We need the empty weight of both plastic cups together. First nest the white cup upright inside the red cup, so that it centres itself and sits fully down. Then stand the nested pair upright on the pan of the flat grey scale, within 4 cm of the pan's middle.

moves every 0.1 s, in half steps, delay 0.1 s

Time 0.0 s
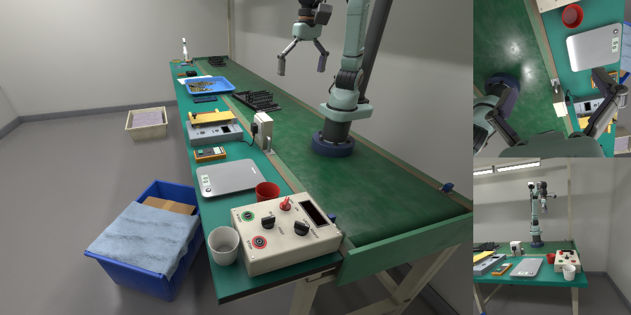C532 R540528386500600500404500473092e586479436

hold
R489514487496508501500
R472538466488518502500
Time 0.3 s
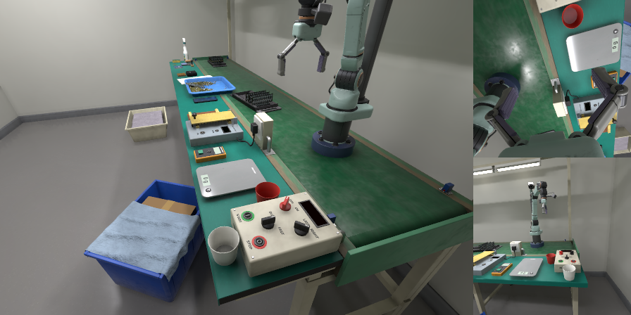C532 R540528385500600500404500473092e585480436

R453562443481530505500
R441580428475536507500
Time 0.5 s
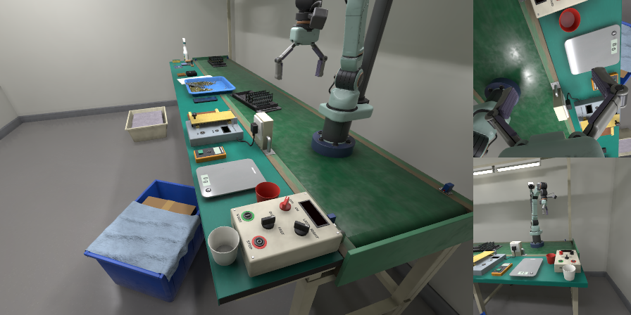C532 R537531383499600497402498478092e584480435

R434588420473540508500
R431590419471544509500
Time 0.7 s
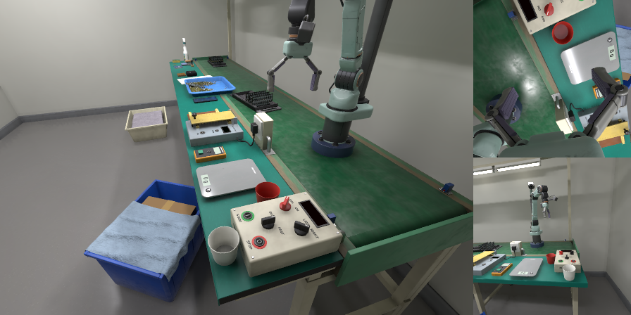C532 R532538377496599490401495488092e581482433

R431592417470544507500
R430592415470544507500
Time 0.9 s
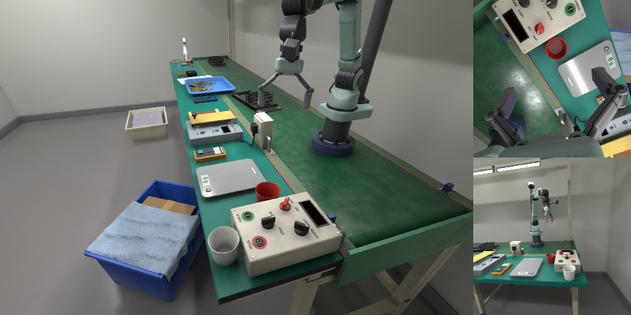C532 R527545370493598483400493501092e577485429

R430592415471544509500
R430592415471544509500
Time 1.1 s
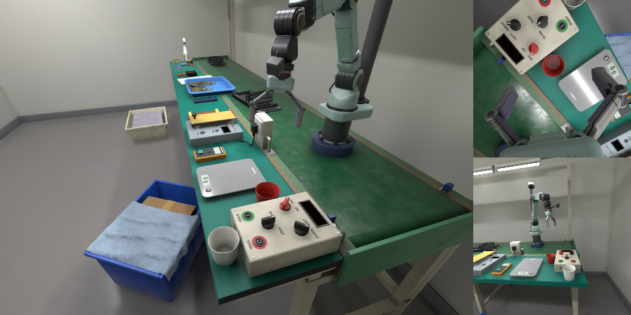C532 R521552364489597477401492514092e572488426

R430592415469544509500
R430592415469544509500
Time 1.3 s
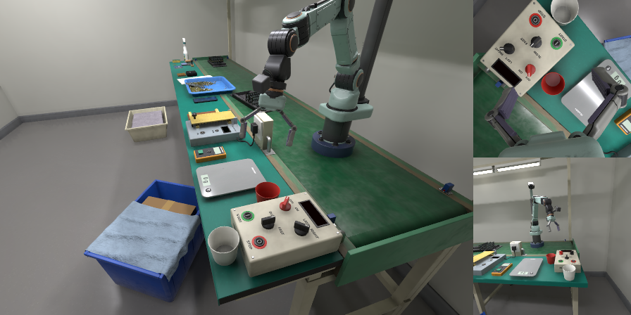C532 R514562355482594470405491530092e566496420

R431594417469544509500
R431596419471544509500
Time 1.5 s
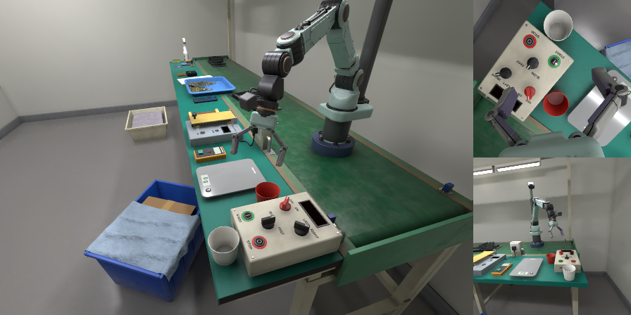C532 R510567350477591466408491539092e564499418

R435600424471544509500
R439606429471544509500
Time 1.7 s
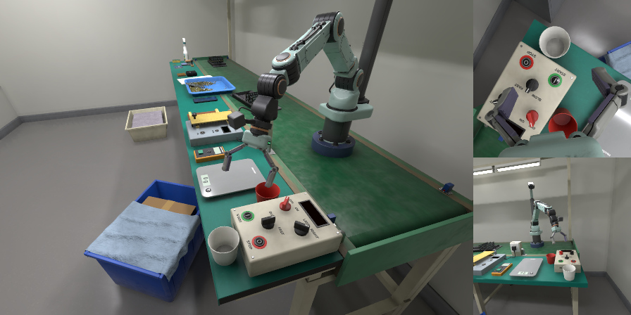C532 R504575344471588462414493550092e560506413

R448602440473542508500
R459594453475536507500
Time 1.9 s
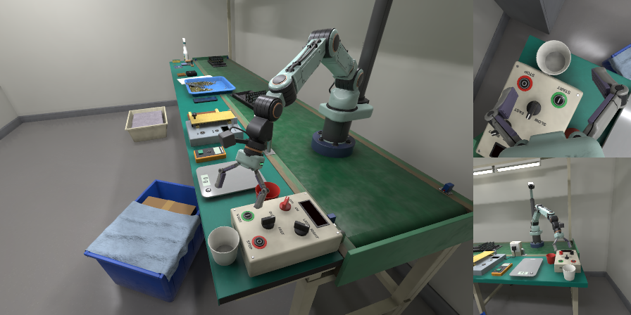C532 R499584338464584460421496561092e558515408

R474570471482526504500
hold
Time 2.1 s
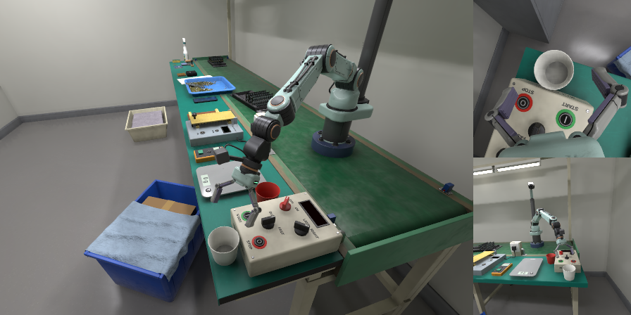C532 R496591334458581458428499569092e556523405

R495516493
hold
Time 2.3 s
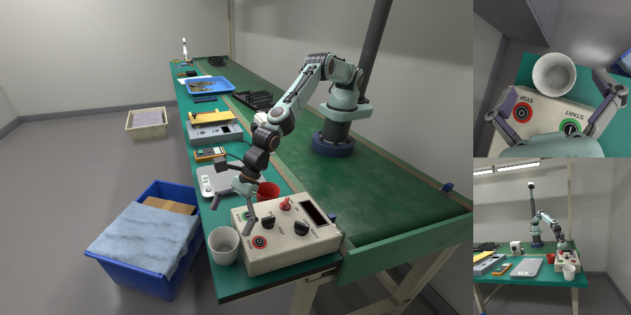C532 R495594333456579458430500572092e556528403

hold
hold
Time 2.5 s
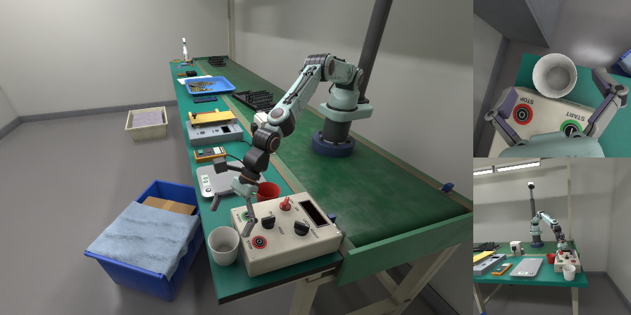C532 R495595333456579457431500572092e556528403

R496520495
R492540490
R489552487
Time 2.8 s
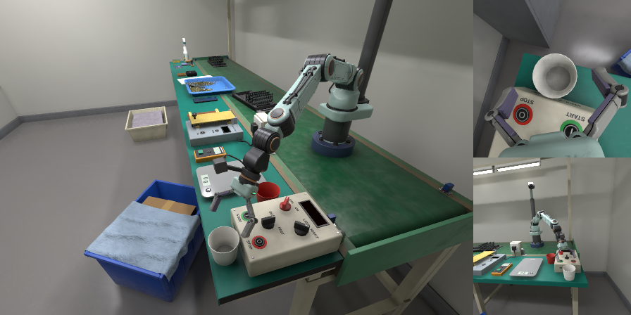C532 R495596333456579457431500572092e556531402

R488552485
R489542489
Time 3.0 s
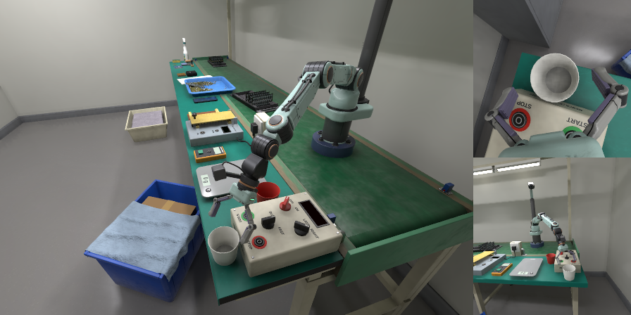C532 R494599332456579457431500572092e555534402

R493532492
R494518496
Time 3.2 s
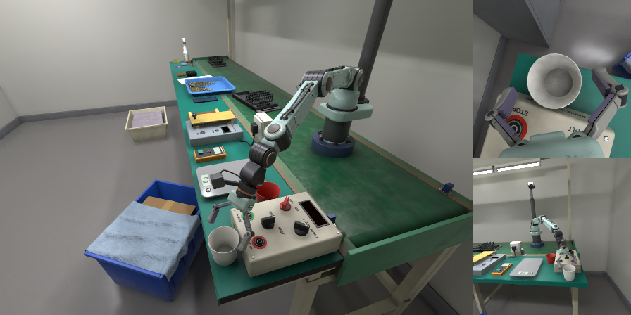C532 R493604331456579457431500572092e555541401

hold
R499504498
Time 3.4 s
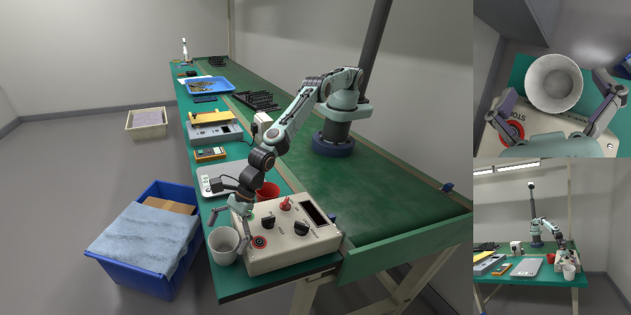C532 R492605330456579457431500572092e555542400

R500502500500500500475
hold
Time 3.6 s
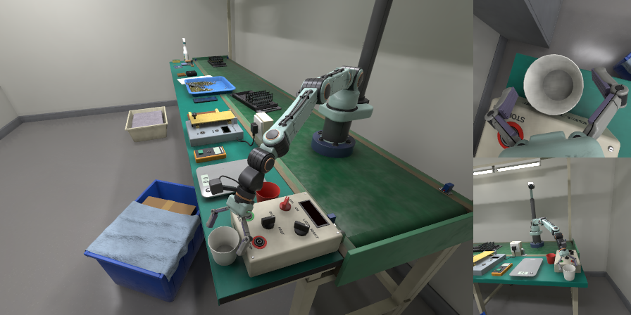C532 R492606330456579457431500572092e555543400

R500500500
hold
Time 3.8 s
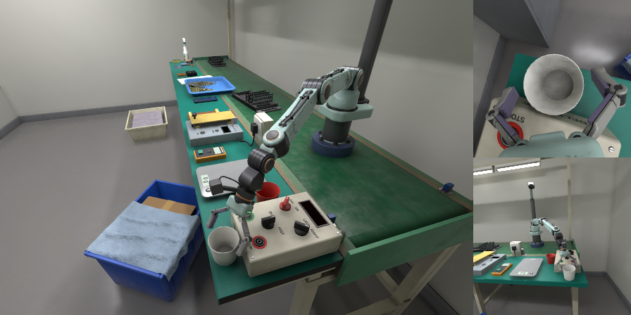C532 R492606330456579457431500572079e555543400

hold
hold
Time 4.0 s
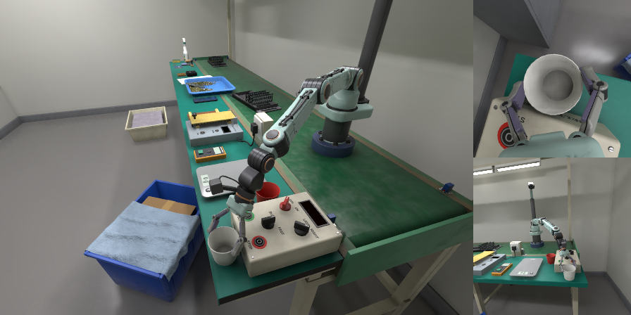C532 R492605330456579457431500572070e555543400

R500498500
R500482504
R494462513500498500500
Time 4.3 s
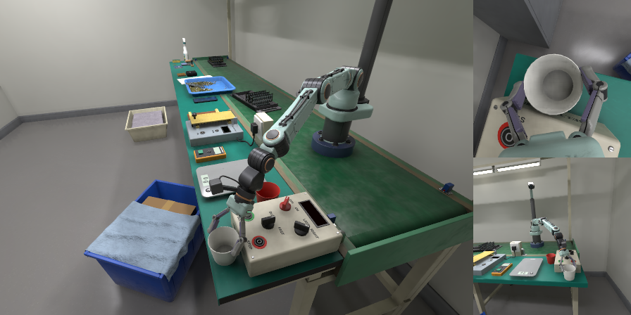C532 R492605330456579457431500572069e555542400

R485450540500490500500
R476448569500482500500
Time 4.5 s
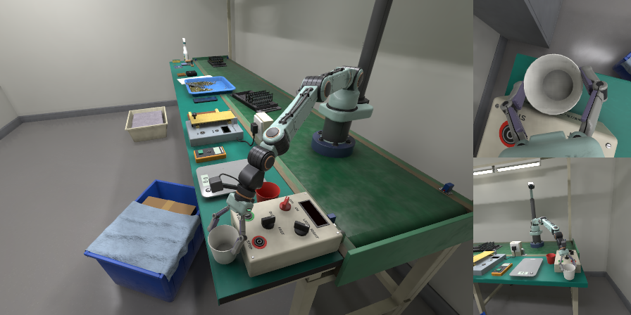C532 R492603331456579457430500572069e555540401

R469454595500472500500
R468460608500466500500
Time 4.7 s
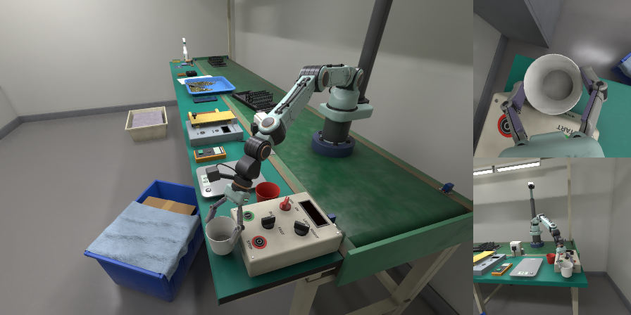C532 R491599335458579456428500569069e553533404

R467462613500462500500
R477464611500462500500
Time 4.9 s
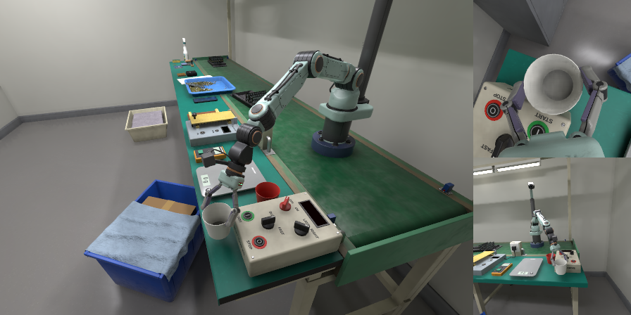C532 R488596344462579452422500562069e550525411

R512464596500460500500e481434582
R552464577500460500500
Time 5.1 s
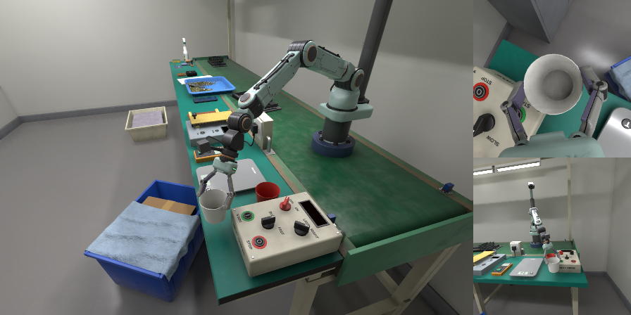C532 R486593353467579448415500553069e547520418

R587466555500460500500
R607470541500460500500
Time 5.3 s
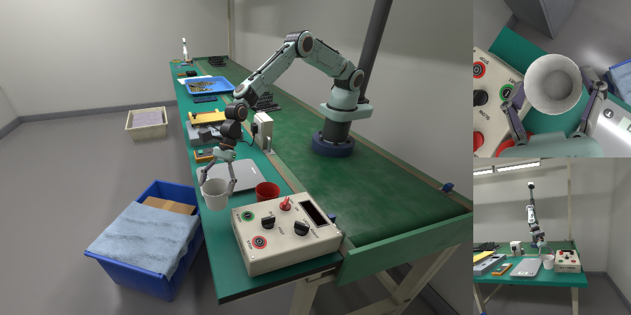C532 R490589361475579444409500541069e547511426

R616484536499460498500
R618496535499462498500
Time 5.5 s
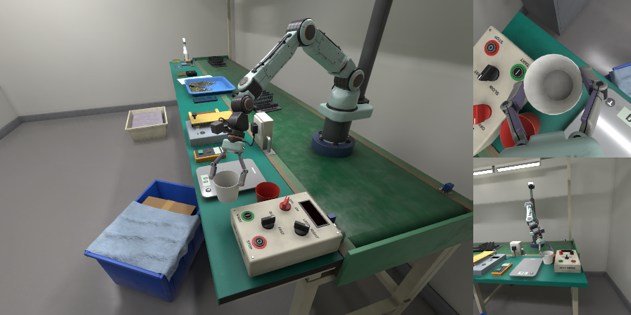C532 R499587364481579441405499531069e550505429

R612506531499464498500
R602510528500468500500
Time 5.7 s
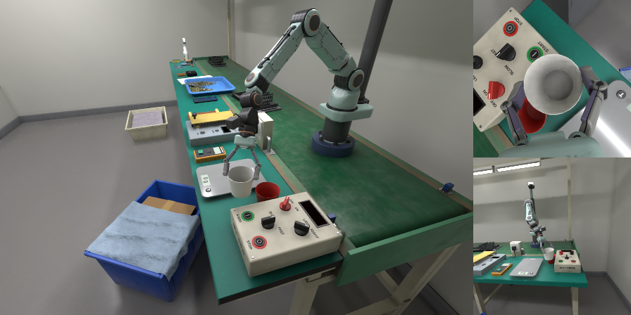C532 R506586366486579440403500523069e551503430

R583508522500472500500
R564508517502478499500
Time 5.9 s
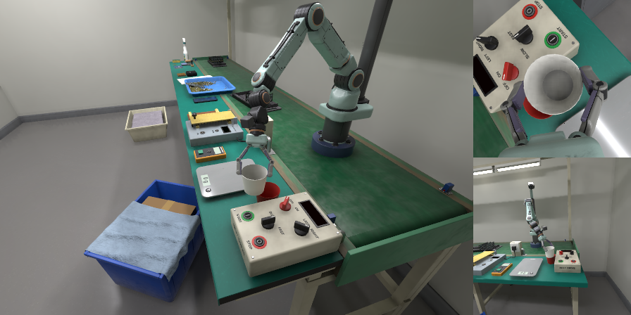C532 R514587369492579439401500513069e553500431

R540504511
hold
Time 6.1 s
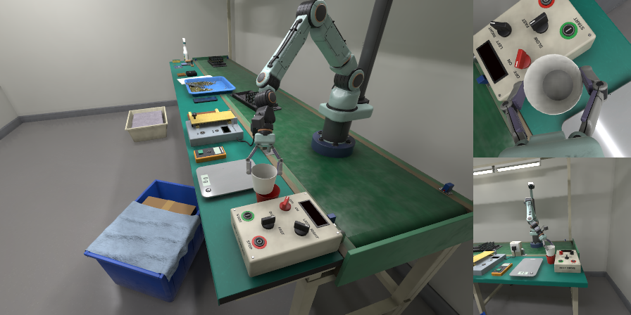C532 R520588370496579438400500507069e555498432

R507500502500498500500
hold
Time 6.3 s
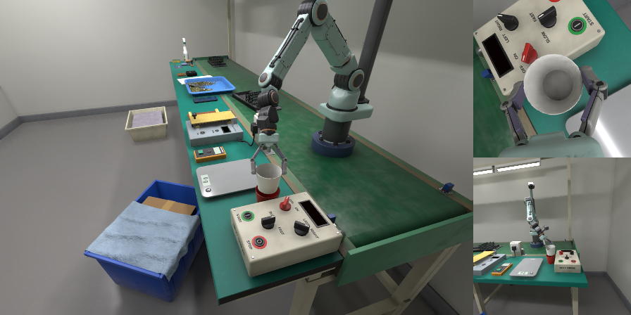C532 R523588371498579439400500504069e555498432

hold
hold
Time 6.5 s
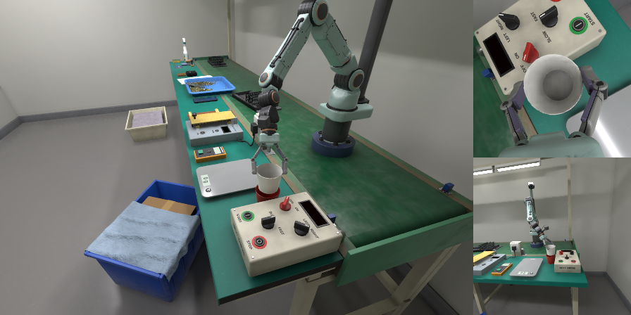C532 R523588371498579439400500504069e555498432

R501524502
R501546504
R501560504
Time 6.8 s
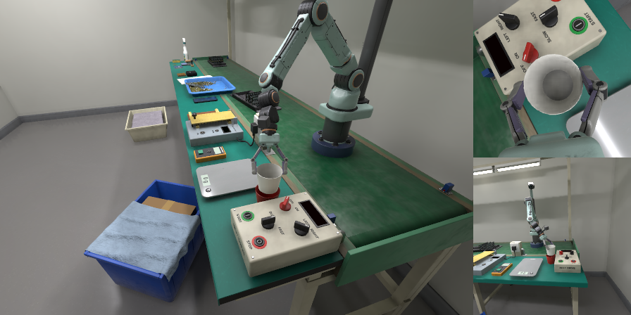C532 R523588371498579439400500504069e555498432

R501556502
R500540500
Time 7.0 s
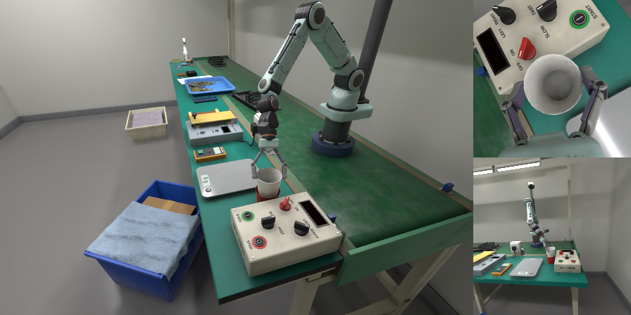C532 R523593371498579439400500504069e553501431

R500526500500500500513
hold
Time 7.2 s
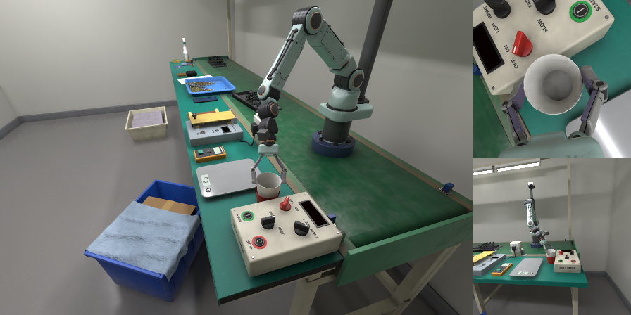C532 R523597371498579439400500504069e551503430

hold
hold
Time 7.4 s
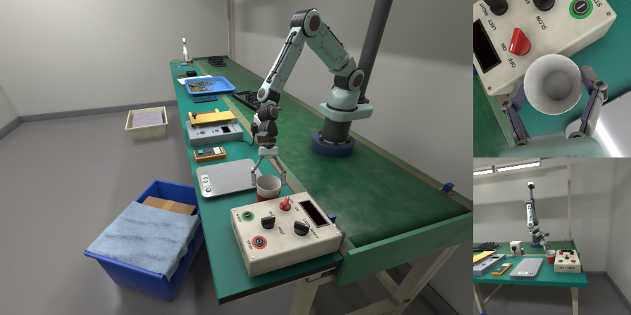C532 R523599372498579439400500504074e551504429

hold
hold
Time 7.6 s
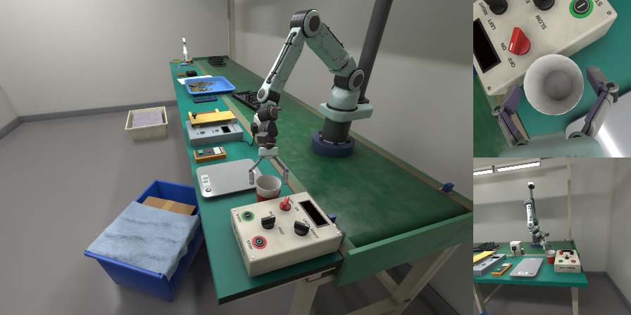C532 R523599372498579439400500504082e551504429

R500502500
R500514500
R498528501
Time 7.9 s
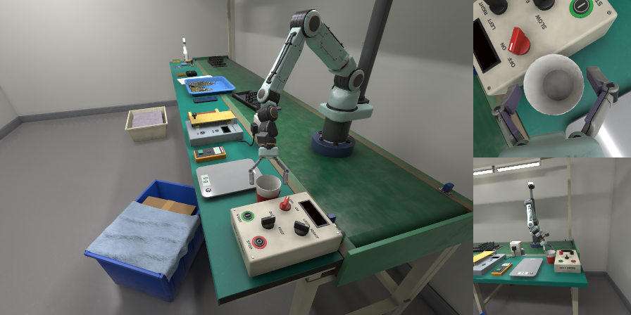C532 R523599372498579439400500504082e550505429

R498536501
R498536501
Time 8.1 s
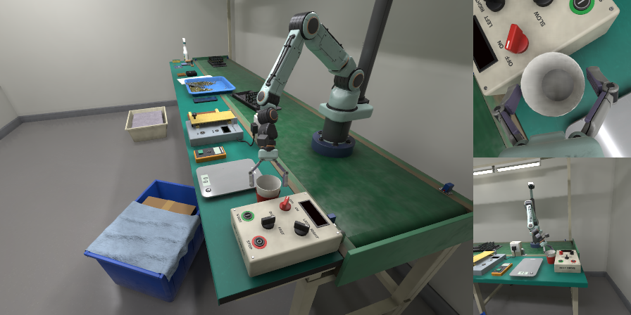C532 R523601372498579439400500504082e550505429

R501526502
hold
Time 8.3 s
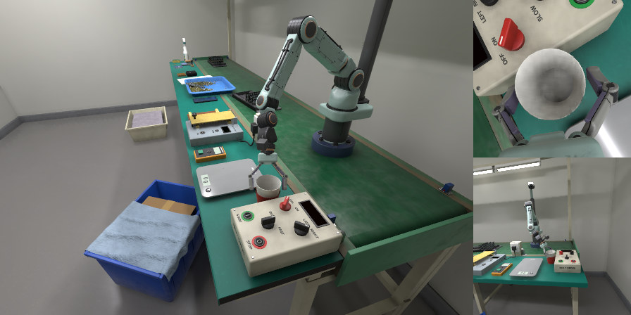C532 R523605372498579439400500504082e548508428

hold
hold
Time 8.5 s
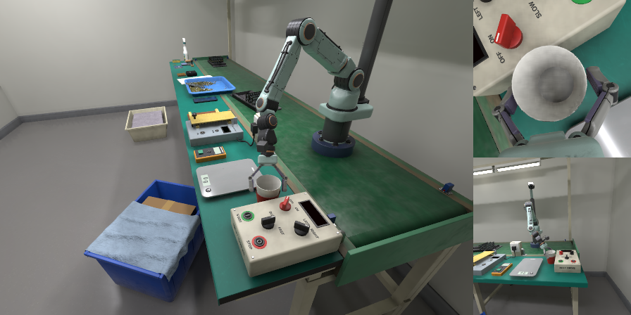C532 R523605372498579439400500504082e548509428

hold
R500500500500500500484
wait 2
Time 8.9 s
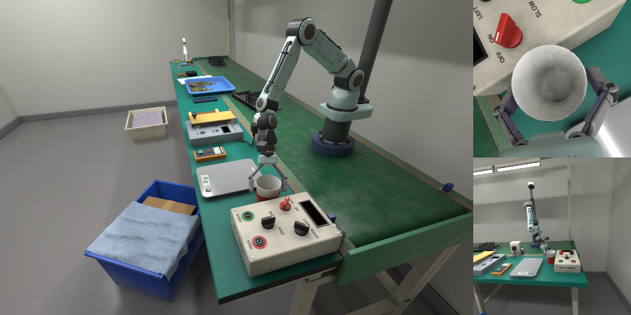C532 R523606372498579439400500504082e548509428

hold
hold
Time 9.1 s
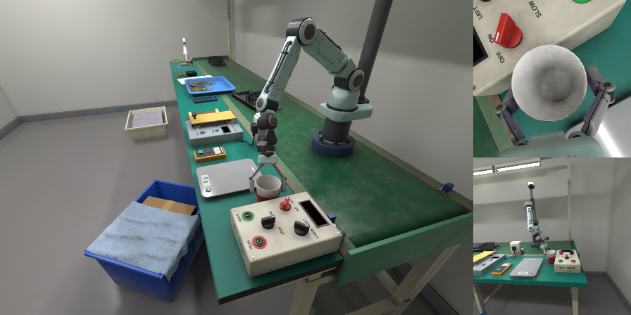C532 R523606372498579439400500504073e548509428

hold
R498488501
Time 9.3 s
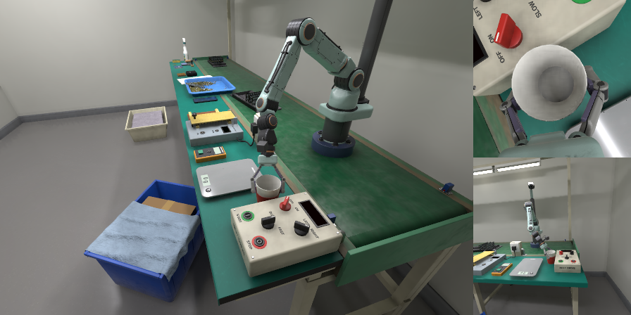C532 R523605372498579438400500504070e548509428

R497468503
R485446518
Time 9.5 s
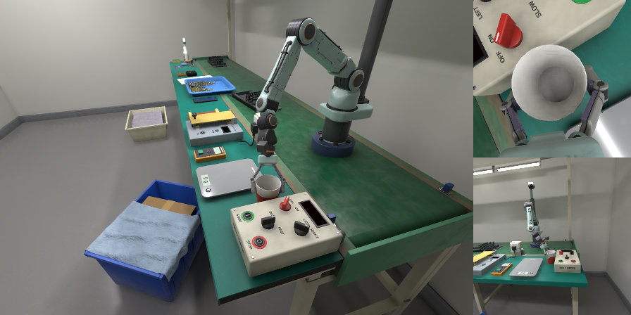C532 R523605372498579439400500504070e548508428

R469436543
R451444568e502468557
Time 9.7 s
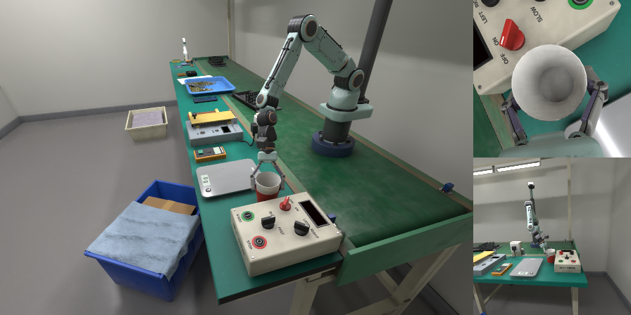C532 R522602372498579439400500504070e549506429

R436464586
R429482595
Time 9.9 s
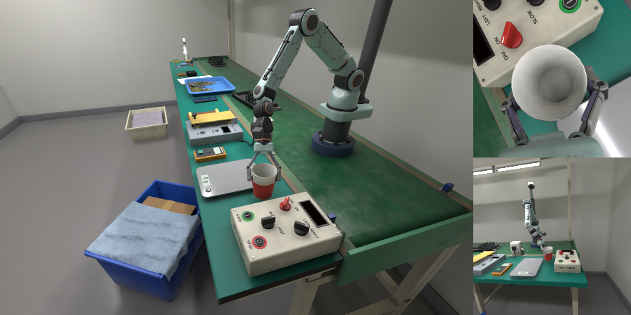C532 R519596377498579439400500504070e550503433

R425494603
R426504600
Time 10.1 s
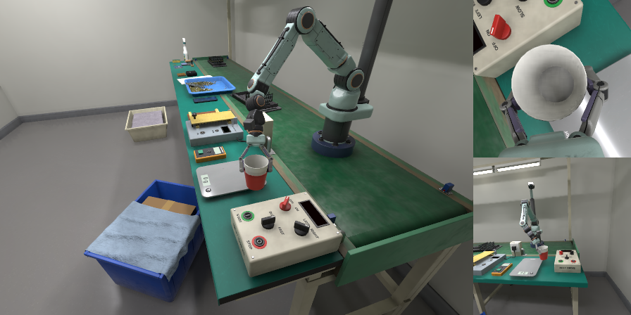C532 R512594387498579439400500504070e547503440

R431514596
R443526577
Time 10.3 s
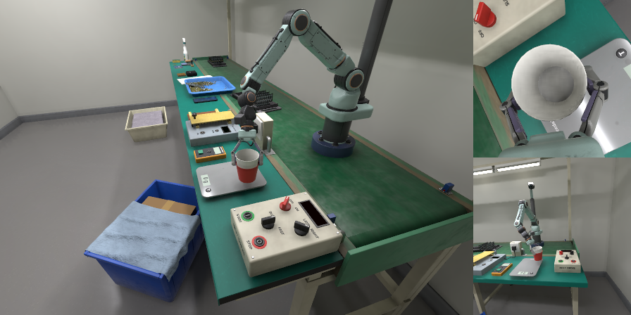C532 R506594395498579438400500504070e545505444

R461536555
R478536532
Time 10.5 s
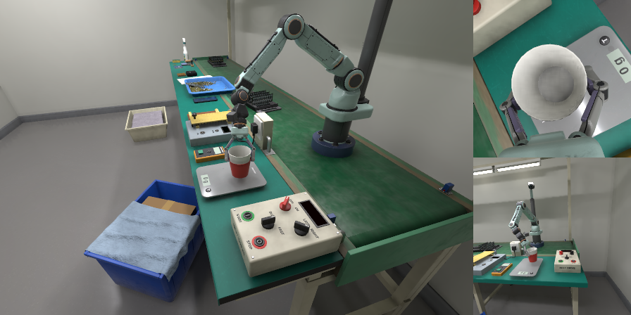C532 R502596400498579438400500504070e543507446

R489528515
R496516506
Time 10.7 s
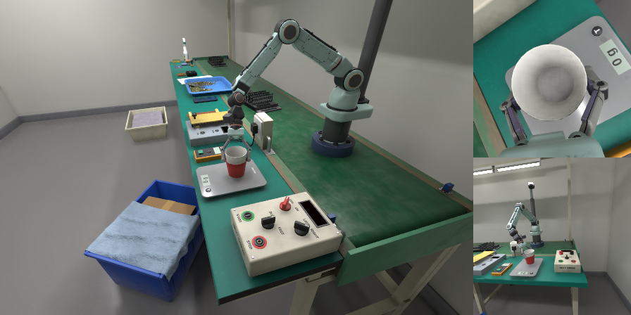C532 R500600404498579438400500503070e541511448

hold
hold
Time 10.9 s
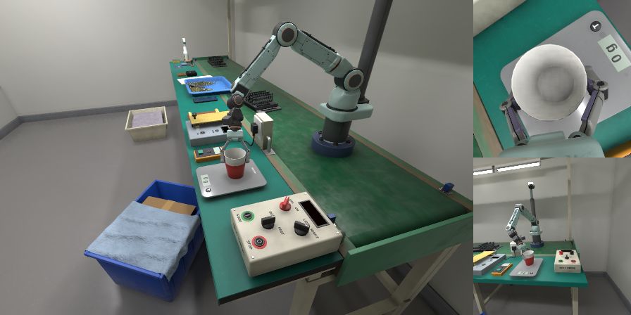C532 R499601404498579438400500504070e540511448

hold
R500502500500500500521
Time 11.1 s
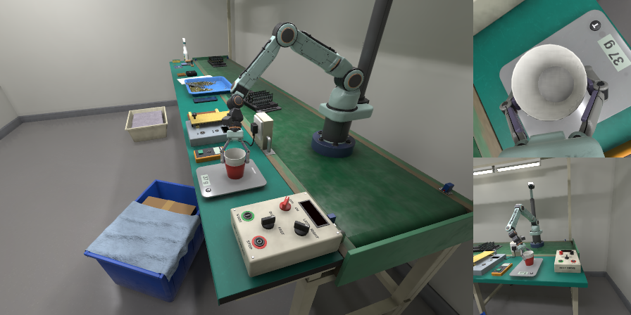C532 R499601404498579438400500504070e540511448

hold
hold
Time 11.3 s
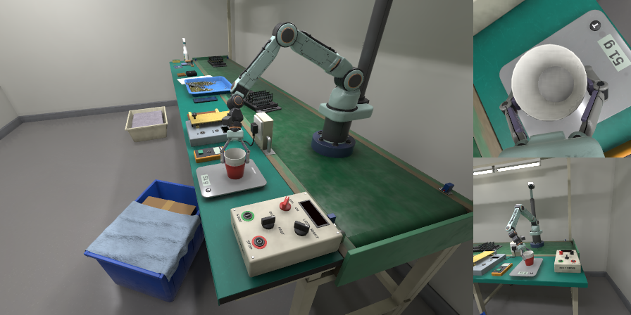C532 R499601404498579438400500504070e540511448

hold
hold
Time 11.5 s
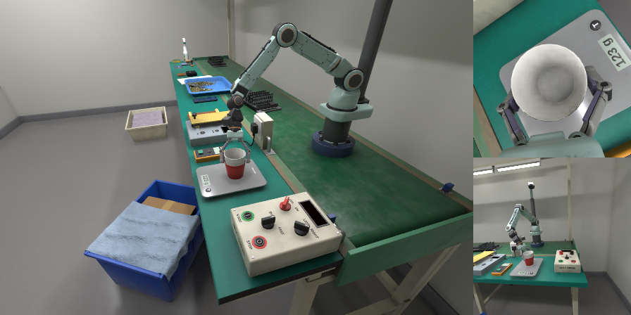C532 R499601404498579438400500504082e540512448

hold
R500494500
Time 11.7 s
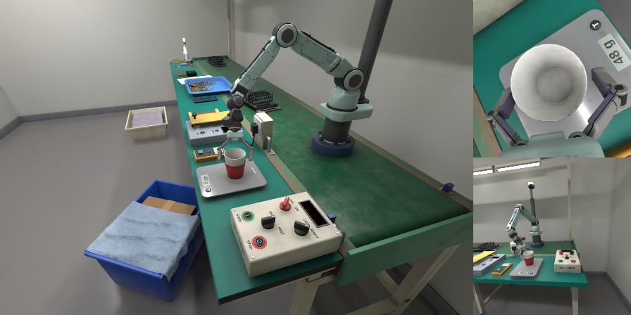C532 R499601404498579438400500504091e540512448

R500468511
R500436522
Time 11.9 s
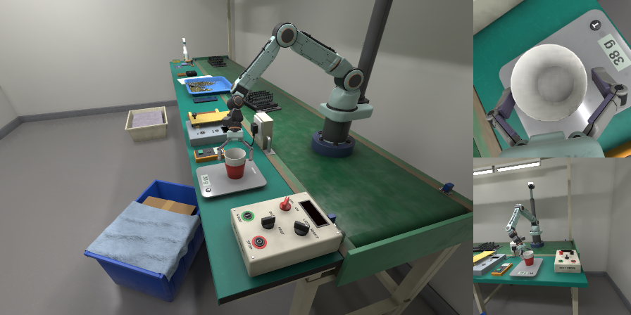C532 R499601404498579438400500504092e541511448

R500402534
R502384540
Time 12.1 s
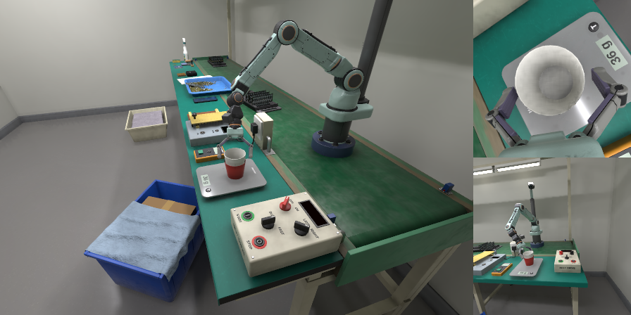C532 R499597406498579438400500504092e542509449

R502386540
R502402533
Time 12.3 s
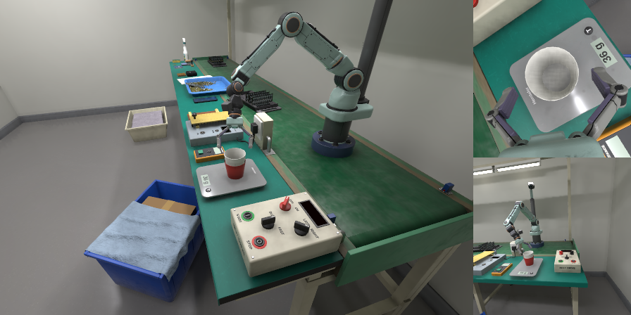C532 R499588409498579438400500504092e545503451

R502436523
R502466510
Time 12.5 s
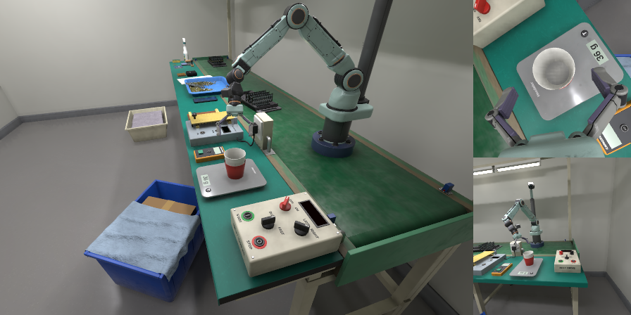C532 R499579412498579439400500504092e549499453

hold
hold
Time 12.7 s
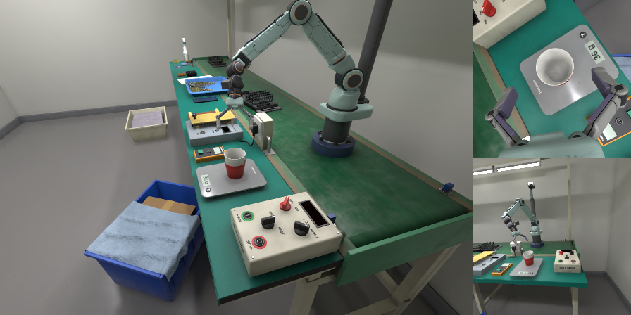C532 R500576413498579439400500504092e551497454

hold
hold
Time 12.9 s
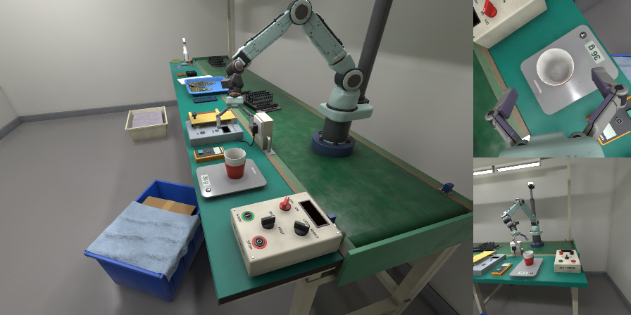C532 R500575413498579438400500504091e551497454

hold
hold
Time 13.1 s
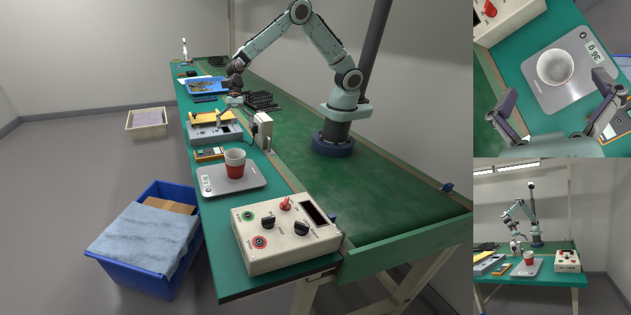C532 R500575413498579438400500504091e551497454

hold
hold
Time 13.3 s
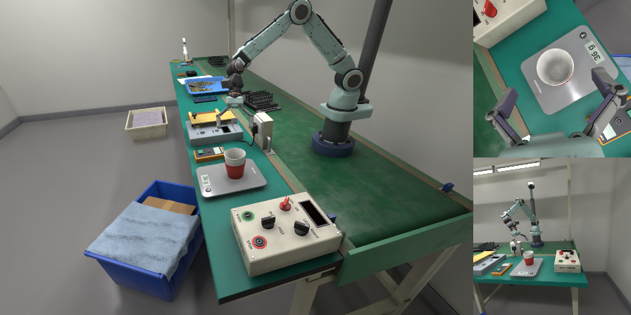C532 R500575413498579438400500504091e551497454

hold
hold
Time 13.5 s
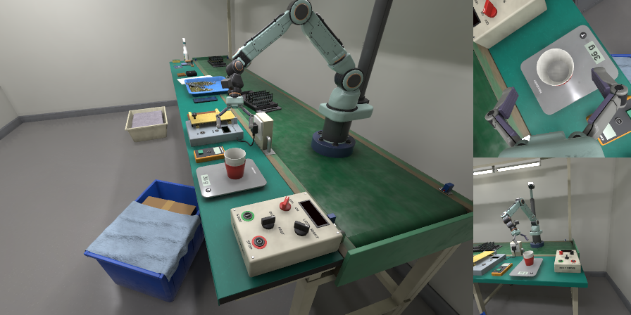C532 R500575413498579438400500504091e551497454

done
